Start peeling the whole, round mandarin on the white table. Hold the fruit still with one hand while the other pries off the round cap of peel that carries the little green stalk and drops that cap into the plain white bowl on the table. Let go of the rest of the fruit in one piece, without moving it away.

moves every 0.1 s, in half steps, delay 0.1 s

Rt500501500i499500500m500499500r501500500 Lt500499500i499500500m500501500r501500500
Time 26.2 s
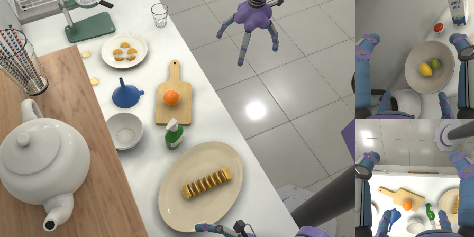C561 R559726460500600500467500406196t500390679i609500679m500609679r391500679 L511725260417554488486500599195t500610679i610500679m500390679r390500679

R476500501493498508500t500512500i488500500m500488500r512500500 L498500510502504499500t500488500i488500500m500512500r512500500
R437500504482496518500 L493498528508510498500i488500500m500512500r512500500
R407504505476494525500t500510499i489500499m500489499r511500499 L489496541512514497500t500490500i489500500m500511500r511500500
R394504502474494528500t500506499i490500499m500490499r510500499 L488496544512514497500t500494500i489500500m500511500r511500500
R391506500472496529500t500505500i489500500m500489500r511500500 L491496540512514497500t500495500i489500500m500511500r511500500
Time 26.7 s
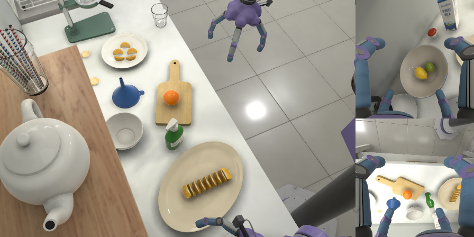C561 R545727460488598488471485405173t500403679i596500679m500596679r404500679 L509724267417556497492495600174t500597679i596500679m500404679r404500679

R389508501473498531500t500506500i488500500m500488500r512500500 L491498540513514496500t500495500i489500500m500511500r511500500
R388512499475500530500t500507500i487500500m500487500r513500500 L489498541513516496500t500493500i489500500m500511500r511500500
R390512498475500532500t500508500i488500500m500488500r512500500 L489496541513516496500t500492500i489500500m500511500r511500500
R393512499474500533500t500508500i488500500m500488500r512500500 L491496540512516497500t500492500i489500500m500511500r511500500
R397514499475500535500t500509500i488500500m500488500r512500500 L489498541512514497500t500492500i489500500m500511500r511500500
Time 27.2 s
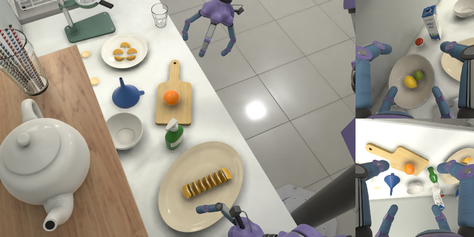C561 R515729459465587465481457412144t500414679i577500679m500577679r423500679 L507724278420558513505484599145t500586679i579500679m500421679r421500679

R405514497477500536500t500509500i488500500m500488500r512500500 L489498541513514496500t500491500i488500500m500512500r512500500
R417512498477500536500t500510500i488500500m500488500r512500500 L491496540513514496500t500491500i488500500m500512500r512500500
R429510501478500537500t500510500i488500500m500488500r512500500 L491496540513516496500t500491500i488500500m500512500r512500500
R441506502478502537500t500512500i488500500m500488500r512500500 L491498540513516496500t500491500i488500500m500512500r512500500
R453502503478504537500t500512500i495500500m500495500r505500500 L490498538513514496500t500489500i489500500m500511500r511500500
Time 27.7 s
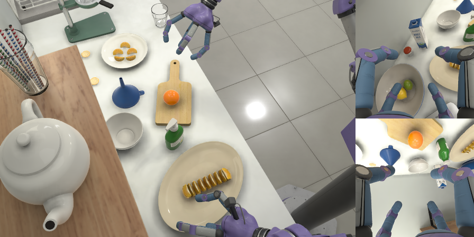C561 R493731458443564449498437422111t500429679i560500679m500560679r440500679 L504723289425559530517473595115t500573679i562500679m500438679r438500679

R462500505478504537500t500512500i495500500m500495500r505500500 L492498537512514497500t500488500i494500500m500506500r506500500
R473500509480506536500t500512500i497500500m500497500r503500500 L491496540512514497500t500488500i496500500m500504500r504500500
R480498510480508536500t500503500i492500499m500492499r508500499 L491498540513514496500
R487498511481512534500t500512497i477500494m500477494r523500494 L491498540513514496500t500492498i486500497m500514497r514500497
R494500514480514532500t500505499i493500499m500493499r507500499 L492498537513514494500t500495500i499500500m500501500r501500500
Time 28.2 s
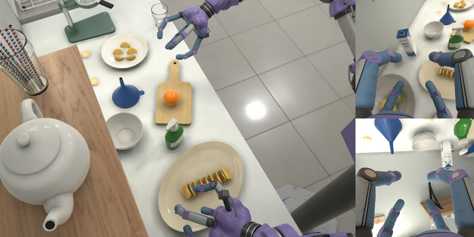C561 R484730460424534444516427434086t500445679i550500678m500550678r450500678 L502722300432558546526461588089t500556679i553500679m500447679r447500679

R500504513479518530500t500515497i486500496m500486496r514500496 L491496540513514494500t500490498i489500497m500511497r511500497
R505508511480522528500t500497502i513500503m500513503r487500503 L492498539513514496500t500499501i506500501m500494501r494500501
R509516505481526520500 L492498537512514497500
R511522499480528514500 L492498535512512497500
R511526495481528507500 L491498536512512497500
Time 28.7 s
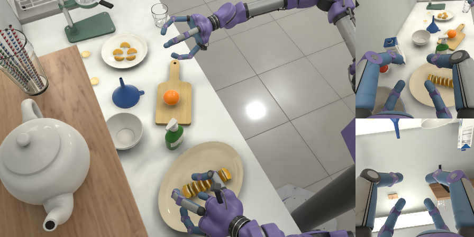C561 R484731463410507457522421443080t500449679i549500678m500549678r451500678 L500721311441555560535451580082t500551679i550500679m500450678r450500679

R506526495481530498500 L492500537513512494500
R501520497483532493500 L492498539513514494500
R495510504483534488500 L492498539513514496500
R495500513482534486500 L491498540513514496500
R499496521483532484500 L490500538513512496500
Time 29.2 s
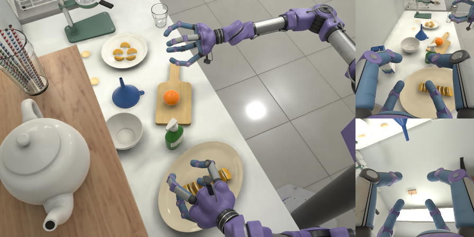C561 R484736464402506482503412453084t500448679i552500679m500552679r448500679 L498721321452550572541441569084t500552679i552500679m500448679r448500679

R503496521487528477500 L492498539513512496500
R511502514490518469500 L493498541513512496500
R521508506494508465500 L491498542513512496500
R524512504498498463500 L491500540513514496500
R526514503497490462500 L492500539513512496500
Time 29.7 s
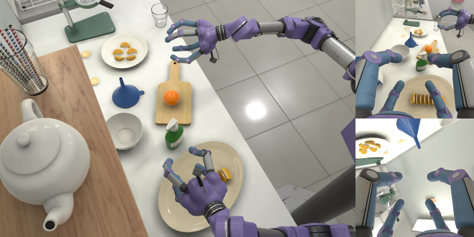C561 R487737467404529497474411463084t500448679i552500679m500552679r448500679 L497720333463543582545431556084t500552679i552500679m500448679r448500679

R525516506497486462500 L493500541513512496500
R524518508498482463500 L494500543515512495500
R521520512499480465500 L491500542515512495500
R514524515497478466500 L491502542515510495500
R505530515498478468500 L494500543516510497500
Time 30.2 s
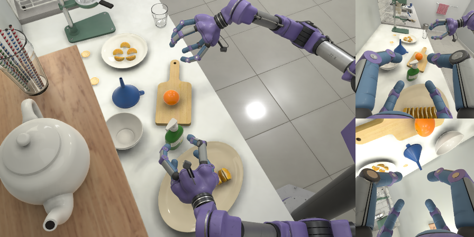C561 R494742468420557483453422459084t500448679i552500679m500552679r448500679 L495720344475533591548423542084t500552679i552500679m500448679r448500679

R496540511498478468500 L494500543516510497500
R485546501499478467500 L491500542516510497500
R475550490501478466500 L494500543516510497500
R468552475504478467500 L494502543516508497500
R465554464506480466500 L494502543516508497500
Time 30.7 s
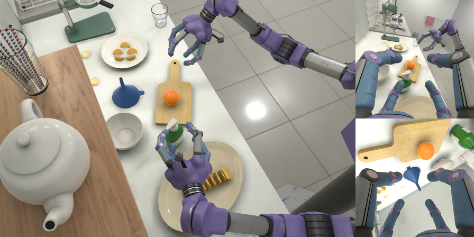C561 R492753468445576467442436449084t500448679i552500679m500552679r448500679 L494720355484521597548416526084t500552679i552500679m500448679r448500679

R465552455507480468500 L497502544518506496500
R467548445508480467500 L497502544519506498500
R473546440510480466500 L497504544519504498500
R480546436510480466500 L497502544519504498500
R490548438510482466500 L499504543519504498500
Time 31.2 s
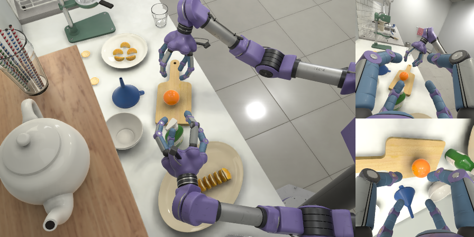C561 R485766454476590463439457434084t500448679i552500679m500552679r448500679 L493720367490505599546412509084t500552679i552500679m500448679r448500679

R498540450510488471500 L500502536514502497500
R499522471507494483500 L501502520508500498500
R501506493
R500500500500500500500
L500500500
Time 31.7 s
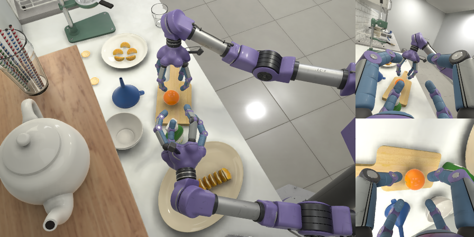C561 R485772446495594466438470427084t500448679i552500679m500552679r448500679 L493720373492497600545411501084t500552679i552500679m500448679r448500679

R500500500
hold
R500502500
R495532494495496498500
R489570483489492496500
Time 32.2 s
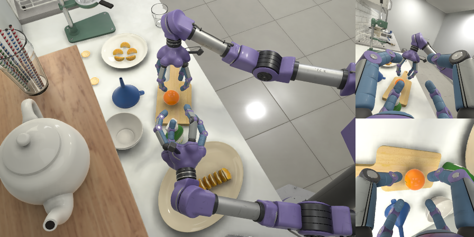C561 R485773446495594466438470427084t500448679i552500679m500552679r448500679 L493720373491497600545411501084t500552679i552500679m500448679r448500679

R490580478489492496500
R495560480
R497536486
R497524490
R499514494
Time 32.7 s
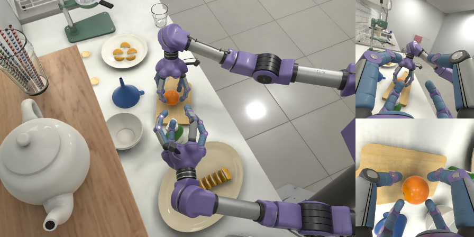C561 R484788441498592460441467426084t500448679i552500679m500552679r448500679 L493720373491497600545411501084t500552679i552500679m500448679r448500679

hold
hold
hold
Rt500504500i497500500m500497500r503500500
Rt500512500i489500500m500489500r511500500
Rt500512500i489500500m500489500r511500500
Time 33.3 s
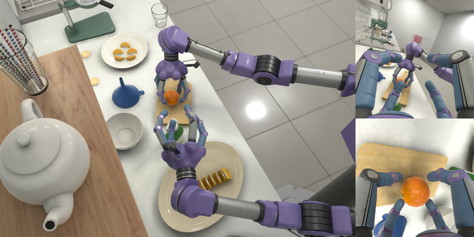C561 R484789441498592460441467426081t500450679i551500679m500551679r449500679 L493720373491497600545411501084t500552679i552500679m500448679r448500679

Rt500506500i490500500m500490500r510500500
Ri495500500m500502500r499500500
Rt500505498i495500498m500493498r506500498
Rt500510496i489500495m499486495r513500495
Rt500514495i483500493m499479493r520500493
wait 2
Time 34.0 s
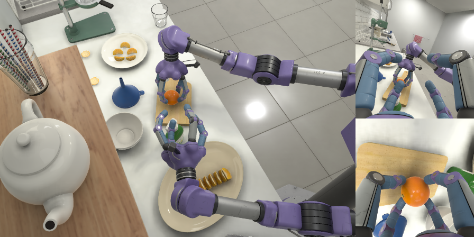C561 R484789441498592460441467426065t500460679i542500678m500544679r457500679 L493720373491497600545411501084t500552679i552500679m500448679r448500679

R497482499 L502500495
R495462494497500504500t500512495m499481493 L504500489502502499500
R489442477494500510500 L506500484
R486434462489500514500 L506500484
R488428452486500516500 L505502487502502499500
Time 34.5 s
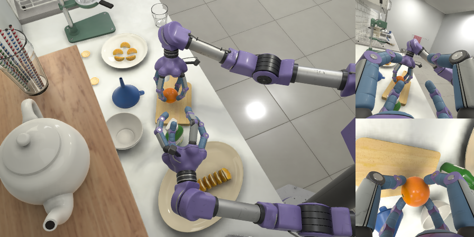C561 R482781438494590458442462427065t500460679i542500678m500544679r457500679 L494720371492496600545411500084t500552679i552500679m500448679r448500679

R493424450486500516500 L505502487
R501426451485500514500 L506506490502504499500
R507426450484500512500 L507508492501504497500
R512426452486500511500 L508510498
R518428451485498510500 L508510503501502497500
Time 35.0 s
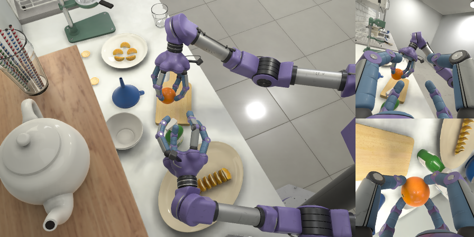C561 R481761424482583447448446433065t500460679i542500678m500544679r457500679 L495721368494495600543410498084t500552679i552500679m500448679r448500679

R522430449486498509500 L507512505502502495500
R525432450486498509500r518501493 L508510507502504495500
R527432447488498508500 L509508509502504495500
R529434446487498506500 L508504512
R531436445487498506500 L504500513501502497500
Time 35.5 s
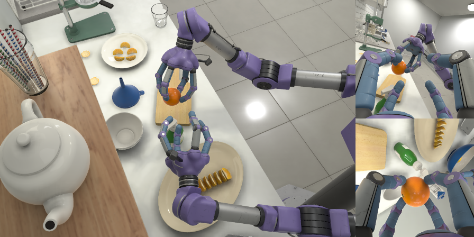C561 R487743411476575439454435439065t500460679i542500678m500544679r457500679 L498724370497494600540408496084t500552679i552500679m500448679r448500679

R532438447487498506500 L503498514
R534438446490496507500 L503496514501500497500
R535438445490496507500 L503496514501500497500
R536438447489498505500 L502494513
R536444451489498505500 L502494517502502499500
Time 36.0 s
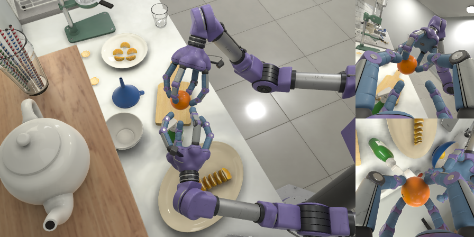C561 R496726396472567432459427445065t500460679i542500678m500544679r457500679 L499723373497493600538408495084t500552679i552500679m500448679r448500679

R523464469 L501496533
L499496549
L499496554
L500496545
L500496531
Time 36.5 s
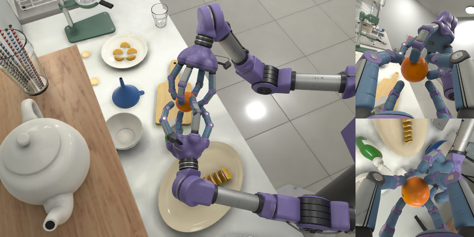C561 R500720391471565429461425447065t500460679i542500678m500544679r457500679 L499722383498492600537407493084t500552679i552500679m500448679r448500679

L499498521
hold
L499500503
hold
Ri484501494m498480493r518502493
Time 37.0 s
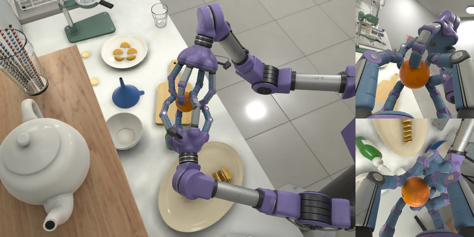C561 R500720390471564429461425447065t500460679i542500678m500544679r457500679 L499721387498492600537407494084t500552679i552500679m500448679r448500679

hold
Lt500487500i488500500m500512500r512500500
hold
Lt500494500i489500500m500511500r511500500
Lt500498499i499500499m500502499r501500499
Lt500491496i490500496m500511496r510500496
Lt500483493i480500491m500521491r520500491
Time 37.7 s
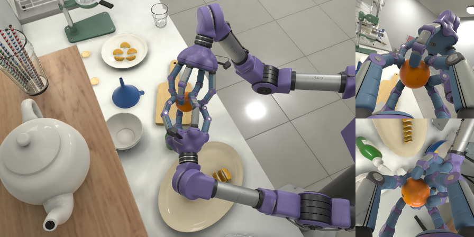C561 R499720391471564429461425447065t500460678i542500678m500544679r457500679 L498721387498492600537407494068t500543679i544500679m500456679r456500679

Lt500479491i473500488m500528488r527500488
Lt500480492i474500489r526500489
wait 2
Rt500507498i494501498m499484495r506502498
Rt500491503i511500503m499504502r484502505
Rt500466507i560500503m499533506r443501503
Rt500442503i591500488m500554503r412500487
Rt500445498i585500477m500550500r426499482
Rt500465494m500537493r457499482
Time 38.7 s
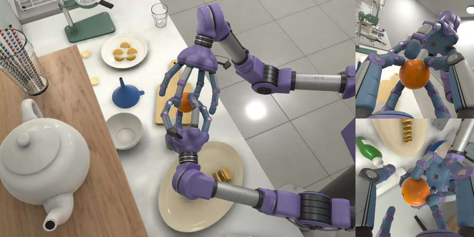C561 R500720391471564429461425447148t500415685i611500679m500583685r390501679 L498721387498492600537407494065t500541678i543500678m500456678r457500678

Rt500484495i522500485r481499488
Rt500495498i509500493r486499489
Rt500497499m500504499r490500492
hold
hold
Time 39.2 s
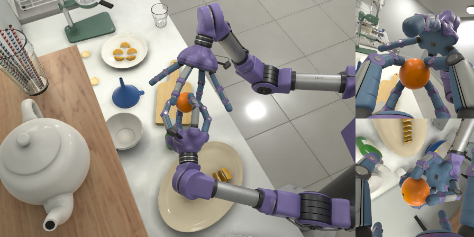C561 R500720391471564429461425447196t500390679i646500658m500610679r355500658 L498721387498492600537407494065t500541678i543500678m500456678r457500678

R503494507498494505500t500513500m500488500
R505490515497488512500
R507486523498486514500t500511500m500489500
R507488523498484514500t500506499m500489499
R507486523498484514500t500505500m500489500
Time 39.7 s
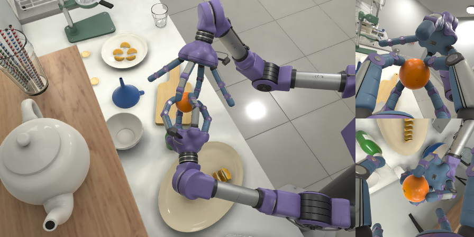C561 R501718394472561426471421445174t500403679i646500658m500597679r354500658 L498721387498492600537407494065t500541678i543500678m500456678r457500678

R505488524498484514500t500505500m500489500
R505488524496486515500t500506500m500488500
R504490522496486515500t500508500m500488500
R502496517498484514500t500508500m500488500
R497502508498484514500t500508500m500488500
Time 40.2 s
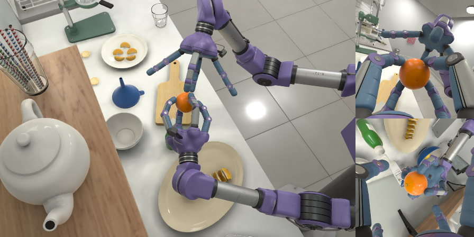C561 R502715400475556421490417445145t500414679i646500658m500578679r354500658 L498721387498492600537407494065t500541678i543500678m500456678r457500678

R495504504498486514500t500508500m500488500
R495504504496486515500t500508500m500488500
R497504504496484515500t500508500m500488500
R496506502498484514500t500508500m500488500
R495504503498486514500t500511500m500488500
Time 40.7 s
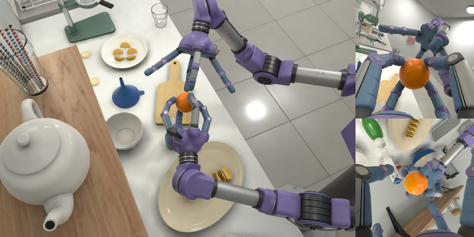C561 R501716401479551417510416446115t500426679i646500658m500561679r354500658 L498721387498492600537407494065t500541678i543500678m500456678r457500678

R496504502498486514500t500512500m500488500
R496506500498486514500t500512500m500488497
R494506501498484514500t500512500m500488492
R493504499496484515500t500512500m500489489
R495504498498486514500t500513499m500488487
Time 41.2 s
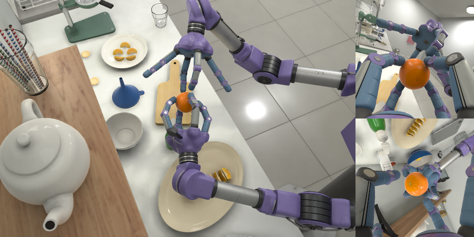C561 R500717401485547413528418450078t500444679i646500658m500542674r354500658 L498721387498492600537407494065t500541678i543500678m500456678r457500678

R496506497500492509500t500513493m500489491
R498504496t500512489m500489495
R498504496t500511487m500489499
Rt500512490m500488499
R499502498t500510495m500495500
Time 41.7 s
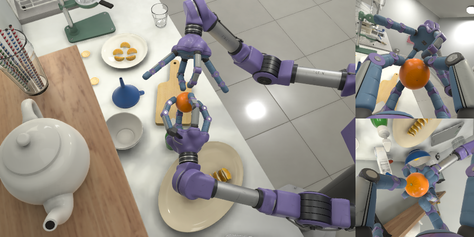C561 R499718400487546412535419452041t500465666i646500658m500525663r354500658 L498721387498492600537407494065t500541678i543500678m500456678r457500678

Rt500507498m500495500
Rt500504499
Rt500504500
Rt500504500
Rt500505500
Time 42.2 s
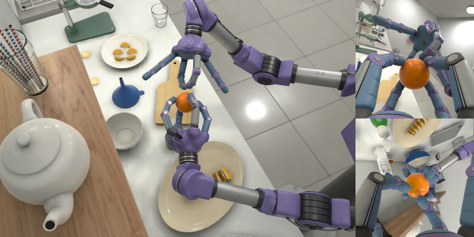C561 R499718400487546412535419452024t500475663i646500658m500518663r354500658 L498721387498492600537407494065t500541678i543500678m500456678r457500678

Rt500505500
Rt500505500
R501500497496500500500t500502498i499500501m500496497r501500501
R500502491491500500500t500501499i500499500m500498498r501500500
R498506487493500499500t500501500i500500499m500501500r500500499
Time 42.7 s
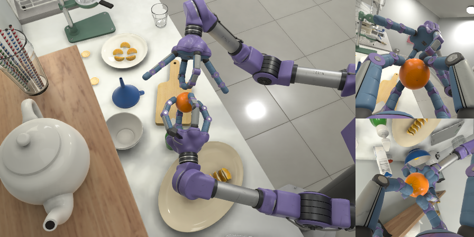C561 R499718399487544411535418454016t500481662i646500658m500517662r354500658 L498721387498492600537407494065t500541678i543500678m500456678r457500678

R497506486m500502501
R497508490i501500499r497500497
R497512499i503500497r497500497
R496512506i503500497m500500501r497500497
R496508511i505500496 Lm499528488r525501490
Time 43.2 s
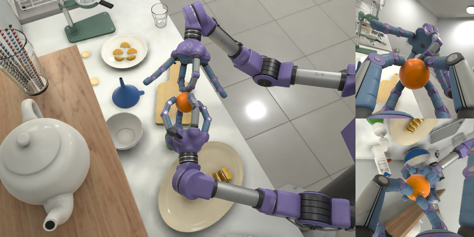C561 R499721398487542410535417456016t500482662i642500661m500518662r360500663 L498721387498492600537407494065t500541678i543500678m500456678r457500678

R499502512i503500497r494500495
R499500512i505500496
R500500509r493500493
R499500507r497500497
R499502507497500499500i501500499r498500498
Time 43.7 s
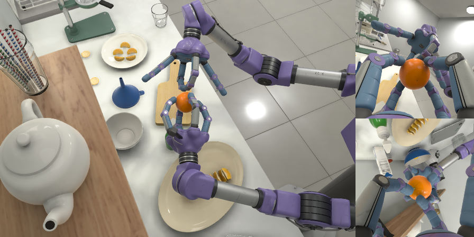C561 R498721400487542410535417456016t500482662i646500658m500518663r357500660 L498721387498492600537407494065t500541678i543500678m500456678r457500678

R498504505494498501500r496500496
R497508499487494500500
R497510493475490499500r496500496
R496510487466488499500r497500498
R497510484463486498500
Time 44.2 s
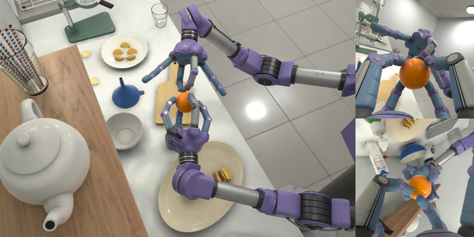C561 R498722400492530405536412469016t500482662i646500658m500518663r357500660 L498721387498492600537407494065t500541678i543500678m500456678r457500678

R498504487470488499500
R499502494
hold
R502500499
hold
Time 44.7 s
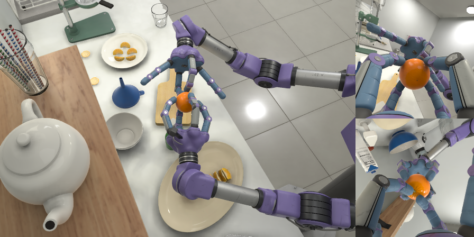C561 R498722397498514401537408486016t500482662i646500658m500518663r354500658 L499721387498492600537407494065t500541678i543500678m500456678r457500678

Rt500505501m500495500
R500498500
Rt500505500m500494500
R502498499t500506499m500494499
R502498499t500505500m500494500
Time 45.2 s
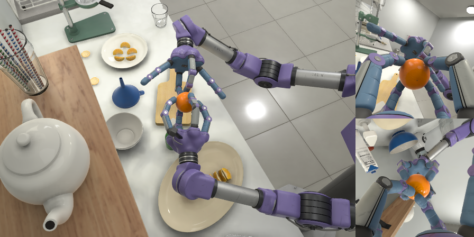C561 R498722397498515401537408486005t500488663i646500658m500512663r354500658 L498721387498492600537407494065t500541678i543500678m500456678r457500678

R502496499t500505500m500494500
Rt500501499m500498498 Li475501490m501528487r525500490
R501498497t500504497i497500503m500493495r504500503
Rt500503498i493500506m500496497r508500506
Rm500496498r508500506
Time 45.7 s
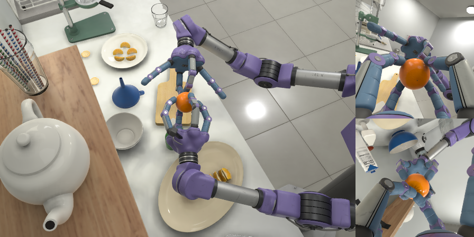C561 R498722397498515401537408486000t500492663i645500659m500508663r357500659 L498721387498492600537407494065t500541679i543500678m500457678r457500678

Rr505500504
Ri496500503r504500503
Rt500502498i496500503r504500503
Ri496500503r504500503
Ri496500503m500497497r504500503
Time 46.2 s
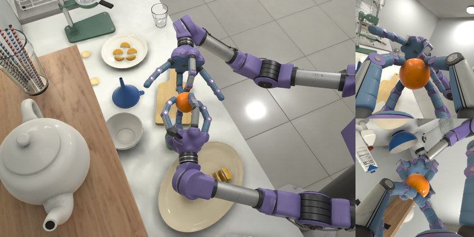C561 R498722397498515401537408486000t500492663i636500666m500508663r365500666 L498721387498492600537407494065t500541679i543500678m500457678r457500678

hold
R501498502504502500500t500500499i499500500m500498498r501500501 Lt500481493m499528488
R503494505515506499500t500495499i505500496m500503499r494500496
R504488509523510502500t500491500i511500492m500509500r489500492
R505484511528512502500t500490500i511500491m500510500r488500491
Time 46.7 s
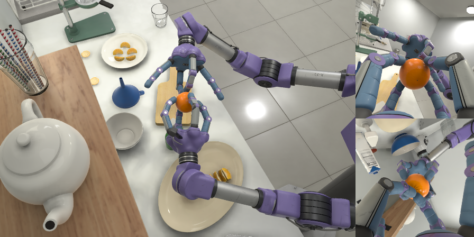C561 R498721398495521402537409479000t500489662i636500665m500509662r365500666 L498721387498492600537407494065t500542679i543500678m500457678r457500678

R506482508528512502500t500494501m500508501r492500493
R507478505527510500500
R506484504521508501500
R504492503512504501500t500501500m500499500r495500496
Rm500499500r495500496
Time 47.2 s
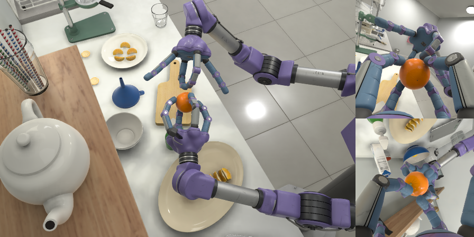C561 R500717400486542410535417456017t500482663i646500658m500518663r359500662 L499721387498492600537407494065t500542679i543500678m500457678r457500678

R499500503
hold
hold
hold
R499504489
R499508480500498500500
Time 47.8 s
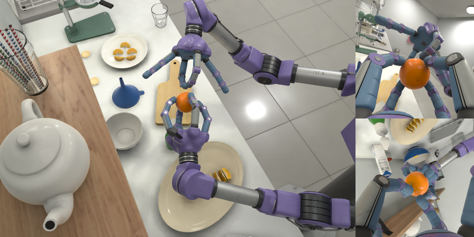C561 R499717400487542410535417456016t500483663i646500658m500518663r354500658 L498721387498492600537407494065t500542679i543500678m500457678r457500678

R498510479 Lt500481492i475499490r525501490
R497508486
hold
R499502498
hold
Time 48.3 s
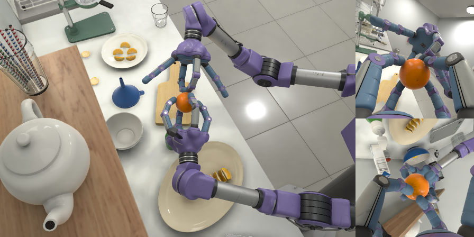C561 R499719396487542410535417456015t500483663i646500657m500517662r354500658 L498721387498492600537407494065t500542679i542500678m500457678r457500678

hold
Rm500501501
R500502500
R498506501
R496508502
R496508502
R497508504
R497506508m501501501
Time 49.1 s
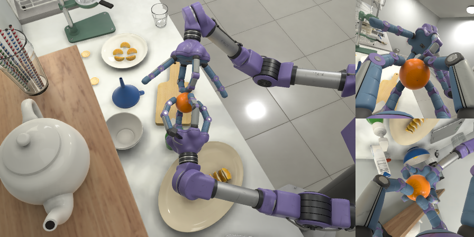C561 R499720397487542410535417457016t500483663i646500657m500518663r354500658 L498722387498493600537407494065t500541679i542500678m500456678r457500678

R498504510
R498502510
R500502509m500498499
R500502509m500497499
R499502507499498498500
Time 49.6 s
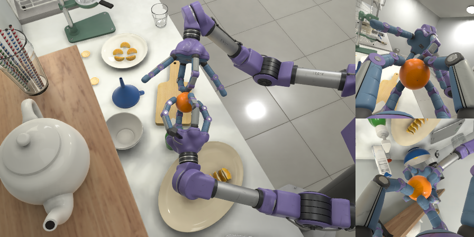C561 R498721399487542410535417457018t500483663i646500657m500520664r354500658 L498721387498493600537407494065t500541679i542500678m500456678r457500678

R498504505495498498500m501498499
R497506499487494500500
R497510493475490499500m500500499
R496510487466488499500
R497510484463486498500m499500500
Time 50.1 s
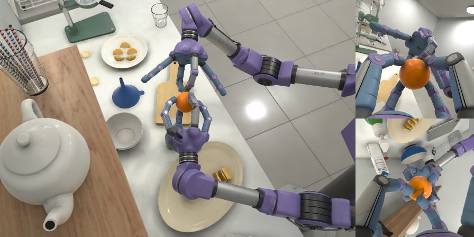C561 R498722399492533406536413466015t500483663i646500657m501517663r354500658 L499721387498492600537407494065t500541679i542500678m500457678r457500678

R498506487470488499500
R498502492
Rm500500501
hold
hold
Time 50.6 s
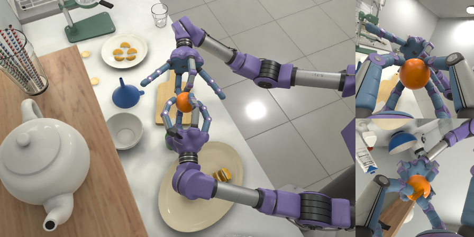C561 R498723397499514401537408486016t500483663i646500657m500518662r354500658 L498721387498492600537407494065t500541679i542500678m500457678r457500678

R500500500t500505500
R502498499 Li476501490
Rt500505500
R502498499t500505500
R502498499t500505500
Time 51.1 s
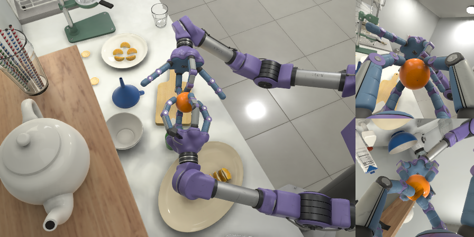C561 R498722397499515401537408486011t500487663i646500657m500518663r354500658 L498721387498492600537407494065t500542679i543500678m500457678r457500678

Rt500505500
R499498498t500500499m500498499
Rt500501497i497500503m500494496r502500502
R501500497t500503495i493500505m500490493r506500505
Rt500505495i492500506m500489492r508500507
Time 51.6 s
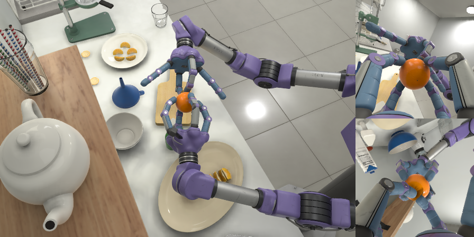C561 R498722396499515401537408486005t500492662i645500658m500516662r354500658 L498721387498492600537407494065t500542679i543500678m500457678r457500678

Rt500504497i492500506m500492495r508500506
Rt500504498i492500506r508500506
Ri492500505r508500506
Ri492500505m500493495r508500505
Rt500504497i492500505m500492495r508500505
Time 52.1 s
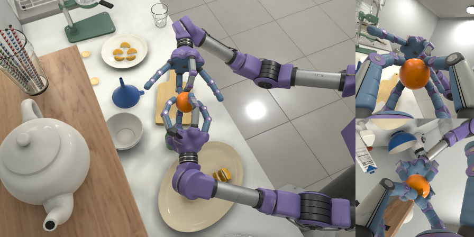C561 R498722396499515401537408486000t500494660i633500667m500512660r366500667 L498721387498493600537407494065t500542679i543500678m500457678r457500678

R500502500i493500504r506500504
R498504501i493500504r507500504
R496506500t500505497i493500504
R496510500i494500503r503500501
R496512502i494500503r503500501
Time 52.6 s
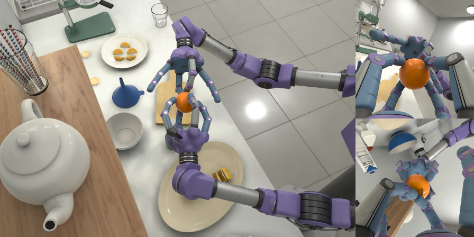C561 R498722396499514401537408486000t500495660i621500674m500512660r378500675 L498722387498493600537407494065t500541679i543500678m500456678r457500678

R496512502m500491494r503500501
R495514503i497500502m500490493r505500502
R494516501r505500502
R494516501
Rt500505496
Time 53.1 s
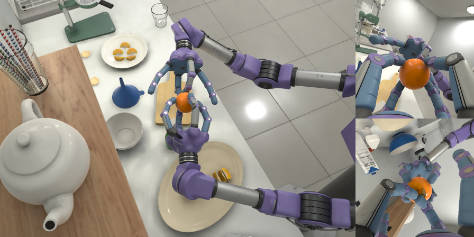C561 R497725397499515401537408486000t500495661i616500677m500512661r383500676 L498721387498493600537407494065t500541679i543500678m500456678r457500678

hold
hold
R500498504
R501498511
R501496520
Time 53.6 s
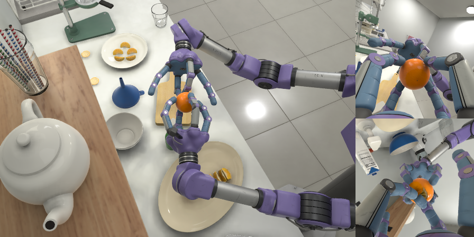C561 R496726397499515401537408486000t500495661i615500677m500512661r384500677 L498721387498492600537407494065t500541679i543500678m500456678r457500678

R501496529
R501494539
R501494544
R500496531
hold
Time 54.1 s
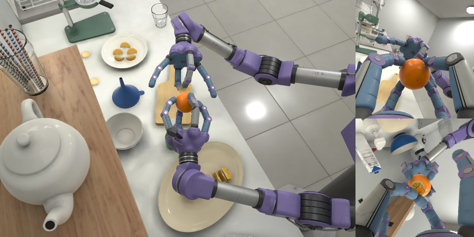C561 R497724405499515401537408486000t500495661i615500677m500512661r384500677 L498721387498492600537407494065t500541679i543500678m500456678r457499678

hold
hold
hold
R465506506505514497500
R431512514511528495500
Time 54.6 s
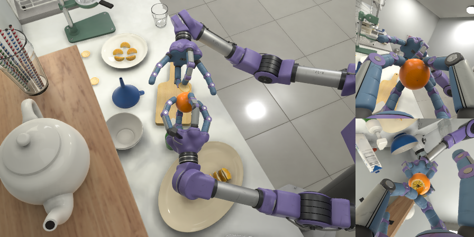C561 R496724407498515401537408485000t500495661i615500677m500512661r385500677 L498721387498492600537407494065t500541679i543500678m500456678r457499678

R413516518515536495500
R410518517515538495500
R410518517515538495500 Li476500491r525502490
R410520517516538497500
R410518517518540496500
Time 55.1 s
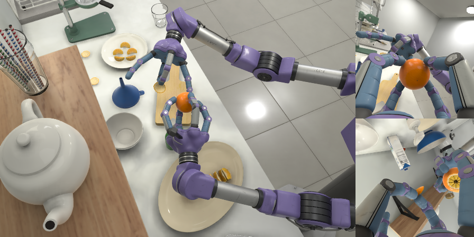C561 R473729411471528408525410465000t500495661i615500677m500512661r385500677 L498721387498492600537407494065t500541679i543500678m500456678r457500678

R412516516516540497500
R415516517516540497500
R416520514516540497500
R419530506518540496500
R424546495520538495500
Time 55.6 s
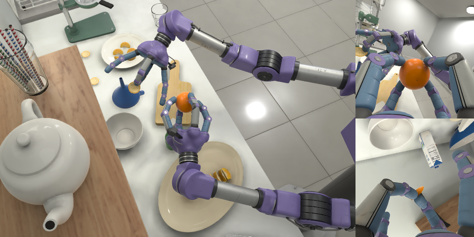C561 R450735416445541427507415448000t500495661i615500677m500512661r385500677 L498721387498492600537407494065t500541679i542500678m500456678r457500678

R436568478519532493500
R449584465519526493500
R467594454521522492500
R483598451520516490500
R493596450517512489500
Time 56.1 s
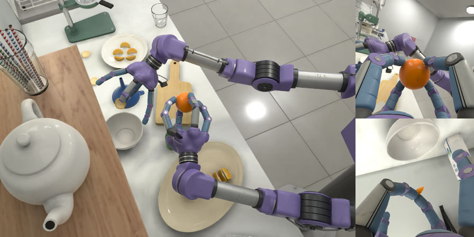C561 R437755409435556449488425434000t500495661i615500677m500512661r385500677 L498721387498492600537407494065t500541679i543500678m500456678r457500678

R500590455514508491500
R501570466511506495500
R501546479507504497500
R501520488504502498500
R500506496502502499500
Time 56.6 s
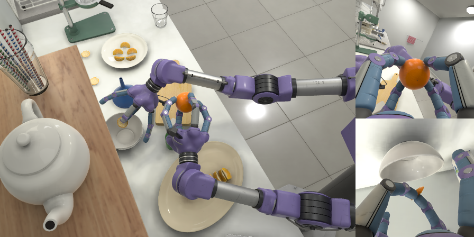C561 R437774400435564458480433428000t500495661i615500677m500512661r385500677 L498721387498492600537407494065t500541679i543500678m500456678r457500678

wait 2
Rt500504497m500493496
Rt500501499m500498499
Rt500499500m500501500
Rt500497500m500504500
Rt500495500m500505500
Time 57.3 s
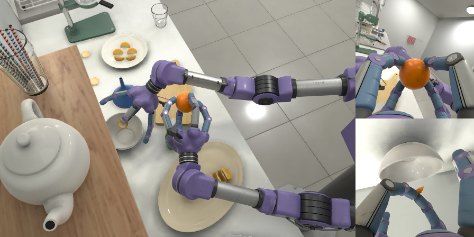C561 R437774400435564459479433428000t500494661i615500677m500512661r385500677 L498721387498492600537407494065t500541679i543500678m500456678r457500678

Rt500479501i515500492m500518501r485500492
Rt500479501i520500489m500515501r479500489
Rt500484501i524500485m500511501r478500487
Ri516500489m500504501r485500489
Ri511500491r493500494
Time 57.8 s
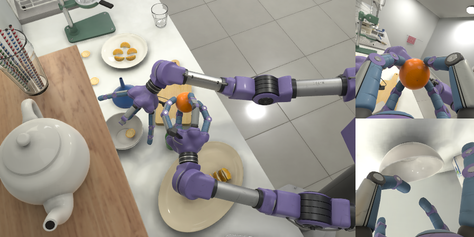C561 R437774400435564459479433428037t500472662i634500667m500528662r364500666 L498721387498492600537407494065t500541679i543500678m500456678r457500678

Rr495500496
Rr497500497
Ri505500496r495500496
Rr495500496
Ri504500496r492500493
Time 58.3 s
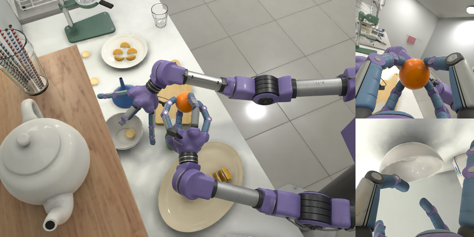C561 R437774400435564459479433428040t500470662i642500661m500529662r361500664 L498721387498492600537407494065t500541679i543500678m500456678r457500678

Ri501500499r495500496
R501488511496500500500
R499466530487500500500
R500446545479502502500
R501442548477502502500
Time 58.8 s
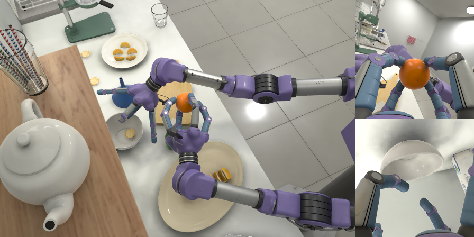C561 R437771402435563457479431431040t500470662i646500657m500529662r354500658 L498721387498492600537407494065t500541679i543500678m500456678r457500678

R500456538483500502500
R500476518491500500500
hold
hold
hold
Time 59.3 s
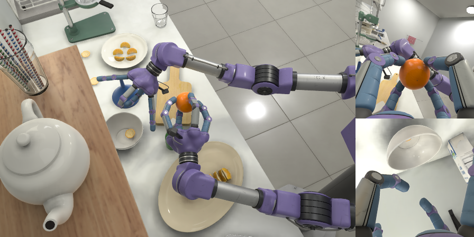C561 R437761409434556450479422441040t500470662i646500657m500529662r354500658 L498721387498492600537407494065t500541679i543500678m500456678r457500678

Rt500499501m500501501
Rt500490508i495500504m500510508r505500504
Rt500468517i484500512m500534518r516500512
Rt500444518i472500518m500555518r528500518
Rt500436508i470500517m500566508r530500517
Rt500457500i478500511m500548499r522500510
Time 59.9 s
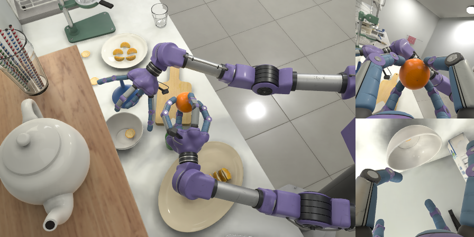C561 R437761409434556450479422440102t500438680i632500668m500560680r369500669 L498721387498492600537407494065t500541679i543500678m500456678r457500678

Rt500475496m500527496
Rm500510497
hold
R504496503498498501500t500506500i493500500m500495499r506500500
R526478512487492500500t500513500i488500500m500488500r513500500 Lr525501490
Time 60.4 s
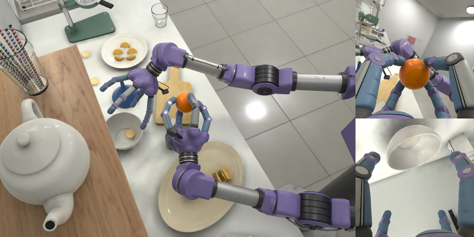C561 R437761409434556450479422440196t500390679i610500679m500609679r391500679 L498721387498492600537407494065t500541679i542500678m500456678r457500678

R550458520476488501500i489500500m500488500r512500500
R564452522470484499500t500508499i490500499m500489500r512500500
R564458513468482498500t500505500i490500500m500489500r512500500
R563464507468482498500t500505500i489500500m500489500r512500500 L500500500
R564466504467482496500t500506500i489500500m500489500r512500500
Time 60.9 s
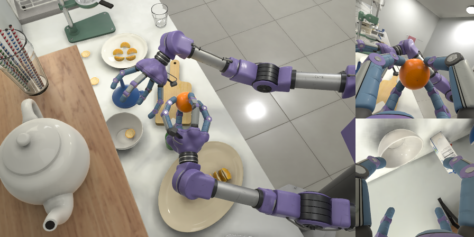C561 R449752412440545434484412455167t500406679i593500679m500592679r409500679 L498721387498492600537407494065t500541679i543500678m500456678r457500678

R565466502469482495500t500507500i489500500m500489500r512500500
R565466502469480495500t500508500i489500500m500488500r512500500
R570466502469480495500t500508500i489500500m500488500r512500500
R572466505469480495500t500509500i489500500m500488500r512500500
R572466507469480495500t500509500i488500500m500488500r512500500
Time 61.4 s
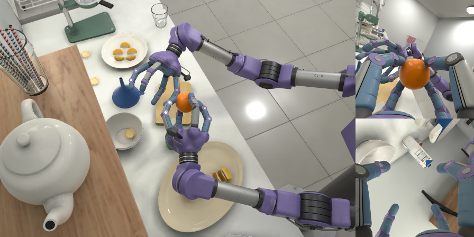C561 R466742412452527416486404478138t500417679i577500679m500575679r427500679 L499721387498492600537407494065t500541679i542500678m500456678r457500678

R572464505471478494500t500509500i488500500m500488500r512500500
R571464503471478494500t500509500i488500500m500488500r512500500
R570464497471478494500t500511500i488500500m500489500r505500500
R570466488470476493500t500512500i495500500m500495500r505500500
R570466479472476493500t500512500i494500500m500496500r504500500
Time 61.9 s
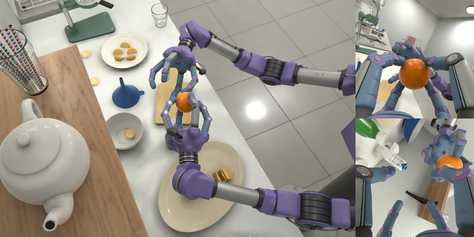C561 R485733412468505405483402500106t500431679i559500679m500557679r443500679 L499721387498492600537407494065t500541679i542500678m500456678r457500678

R567468469472476493500i499500500m500499500r501500500
R563470465473478495500t500503499i490500498m500491498r508500498
R539480474482486495500t500505500i498500500m500499500r501500500
R515490490t500506498i492500498m500493498r508500498
R504498498t500504500i502500501m500503501r498500501
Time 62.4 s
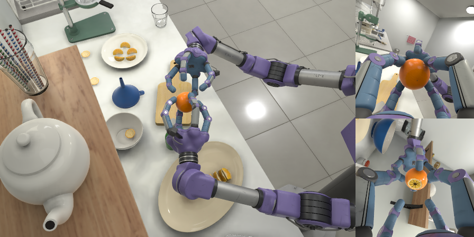C561 R501724405484486402476405518087t500443679i551500678m500550678r449500678 L499721387498492600537407494065t500541679i542500678m500456678r457500678

R500500500498498501500
Rr496500501
R500500500i502500500
R498498483
R495494453
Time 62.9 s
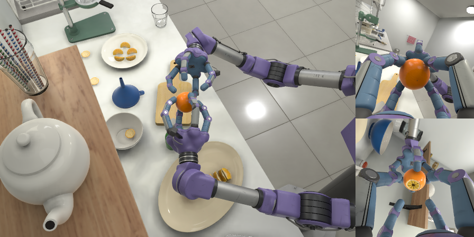C561 R501724405485485402476405519086t500447679i553500679m500552679r448500679 L499721387498492600537407494065t500541679i542500678m500456678r457500678

R491490435
R491490440
R494492456
R497494470
R498498483
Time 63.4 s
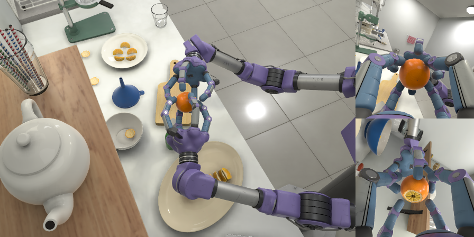C561 R499722392485485402476405519086t500447679i553500679m500553679r447500679 L499721387498492600537407494065t500541679i542500678m500456678r457500678

hold
R500500500
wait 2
Rt500505500i494500500m500494500r506500500
Rt500511500i488500500m500488500r512500500
Rt500511500i488500500m500487500r512500500
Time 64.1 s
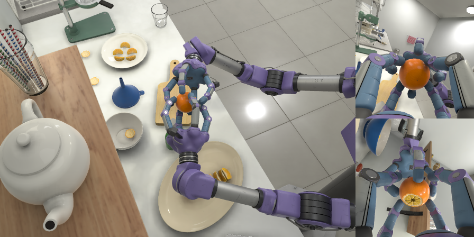C561 R499722390485485402476405519084t500449679i552500679m500552679r448500679 L499721387498492600537407494065t500541679i542500678m500456678r457500678

Rt500501500i497500499m500497499r503500499
Rt500504498i493500497m500492497r508500497
Rt500510495i486500494m500484493r516500493 L500500500
Rt500514495i482500493m500480492r520500492
hold
Rt500512496m500482493
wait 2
Rm499482493r519499493 Lt500490497i488500496m500515495r513500496
Lt500501500i499500500m500501500r501500500
Lt500502500i502500500m500498500r498500500
Lt500504500i504500500m500496500r496500500
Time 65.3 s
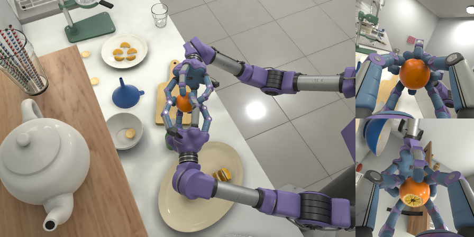C561 R499722390485485402476405519066t500457678i542500678m500543678r456500678 L499721387498492600537407494067t500542679i543500678m500455679r456499679

Lt500510500i509500500m500491500r491500500
Li509500500m500490500r490500500
Li506500500m500495500r495500500
Lm501500500
Lm500502500
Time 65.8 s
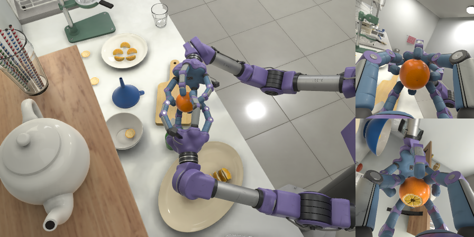C561 R499722390485485402476405519066t500456678i542500678m500542678r456500678 L499721387498492600537407494088t500553679i553500679m500445679r446499679

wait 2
L500500487
L501502470
L501504453
R498500501501500502500 L501504442
R493506508512500510500 L503500428
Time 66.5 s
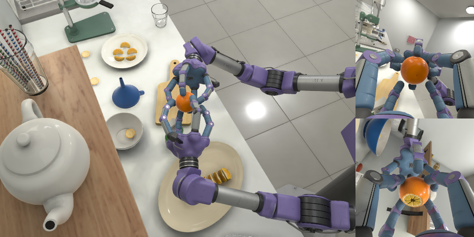C561 R499722390485485402476405519066t500456678i542500678m500542678r456500678 L499722382498492600537407494086t500553679i553500679m500447679r446499679

R486512513522502518500 L502496417
R485516519529502524500 L501490415
R486518522531502523500 L501486424
R486520527533502522500 L502490454
R487524528533502522500 L501496484
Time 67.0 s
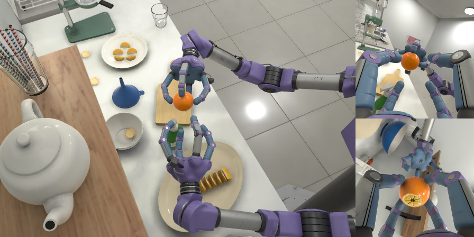C561 R496726394485501401491400500066t500456678i542500678m500542678r456500678 L499720362498493600537407494086t500553679i553500679m500447679r446499679

R489526528533500522500
R489528528533500522500
R488532530533500522500t500513495i484499494m499483494
R487534533535500521500
R486538531534498519500
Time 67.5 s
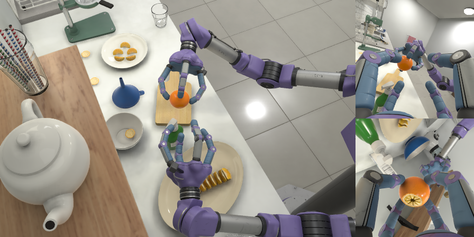C561 R493734401482526405510405472066t500456678i542500678m500542678r456500678 L499720359498492600537407494086t500553679i553500679m500447679r446499679

R486538531534498519500
R484542532536498518500
R484542535536496518500
R484544535535496516500
R482548536536496514500
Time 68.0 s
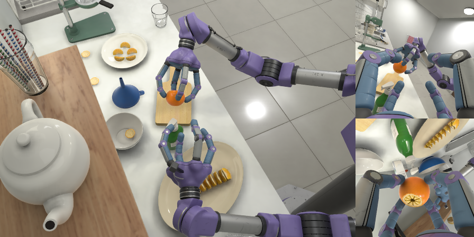C561 R489745411478551417527421445066t500456678i542499678m500542678r456500678 L499720360498492600537407494086t500553679i553500679m500447679r446499679

R484550537537494513500
R484550535537492513500
R484550537537492511500
R487550537537492508500
R489550537537492507500
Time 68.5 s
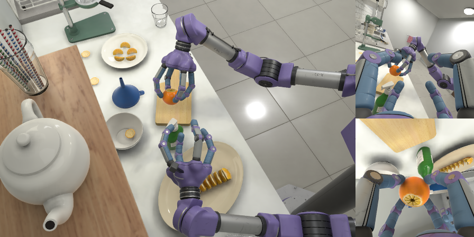C561 R484759421475572435539446425066t500456678i542499678m500542678r456500678 L499720360498492600537407494086t500553679i553500679m500447679r446499679

R491550536538490506500
R495548536538488504500
R497544535537488502500
R500542536538490501500
R501544535538490500500
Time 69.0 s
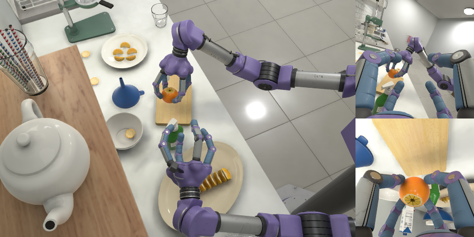C561 R483772431477588459549474417066t500456678i542499678m500542678r456500678 L499720360498492600537407494086t500553679i553500679m500447679r446499679

R504558531533490499500
R504570527526492498500
R503560514517496498500
R500536504
R500518500
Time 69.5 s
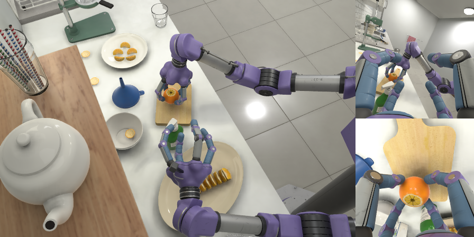C561 R483788439480596482555495417066t500456678i542499678m500542678r456500678 L499720360498492600537407494086t500553679i553500679m500447679r446499679

R500510500
R500504500i484499495m498483494r519499493
hold
hold
Rt500507498i492500498m499491498r510499497
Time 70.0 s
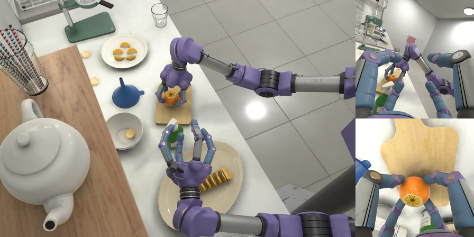C561 R483790439480596482555496417066t500456678i542499678m500542678r456500678 L499720360498492600537407494086t500553679i553500679m500447679r446499679

Rt500501500i500500499m501500500r501500500
Rt500498500i502500500m500502500r498500500
R500500500t500496500i504500500m500504500r496500500
Rt500492500i508500500m500509500r492500500
Rt500492500i509500500m500509500r492500500
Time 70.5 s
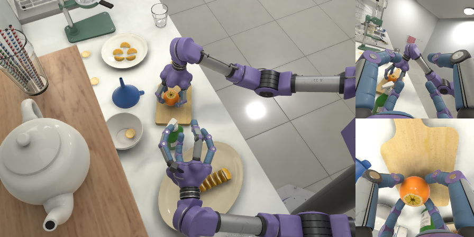C561 R483790439480596482555496417076t500451678i547500678m500547678r452500678 L499720360498492600537407494086t500553679i553500679m500447679r446499679

Rt500495500
Rr498500500
hold
hold
R504488503
R506476504
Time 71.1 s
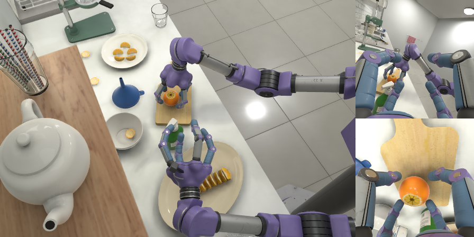C561 R483790439480596482555496417088t500446678i554500678m500554678r446500678 L499720360498492600537407494086t500553679i553500679m500447679r446499679

R509454509
R512440510
R509432509
R507432505
R504432505
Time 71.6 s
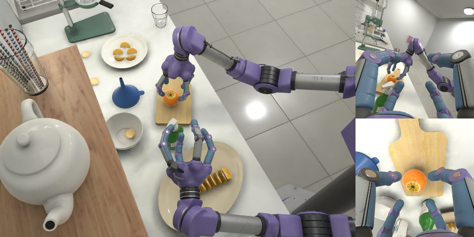C561 R486777442480596482555496417088t500446678i554500678m500554678r446500678 L499720360498492600537407494086t500553679i553500679m500447679r446499679

R504436505
R501458502
hold
hold
hold
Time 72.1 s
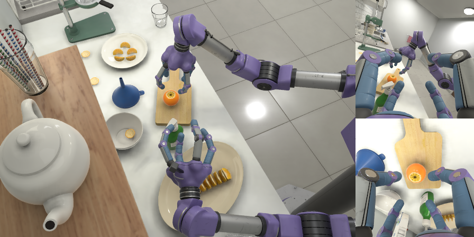C561 R486766442480596482555496417088t500446678i554500678m500554678r446500678 L499720360498492600537407494086t500553679i553500679m500447679r446499679

hold
hold
hold
hold
hold
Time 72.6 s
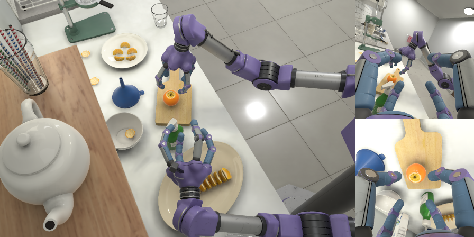C561 R486766442480596482555496417088t500446678i554500678m500554678r446500678 L499720360498492600537407494086t500553679i553500679m500447679r446499679

hold
hold
hold
hold
hold
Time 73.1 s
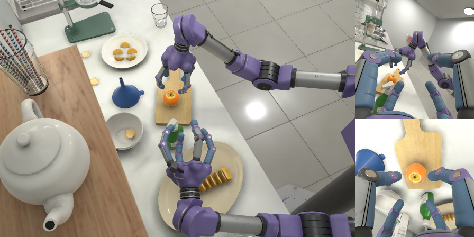C561 R486766442480596482555496417088t500446678i554500678m500554678r446500678 L499720360498492600537407494086t500553679i553500679m500447679r446499679

done
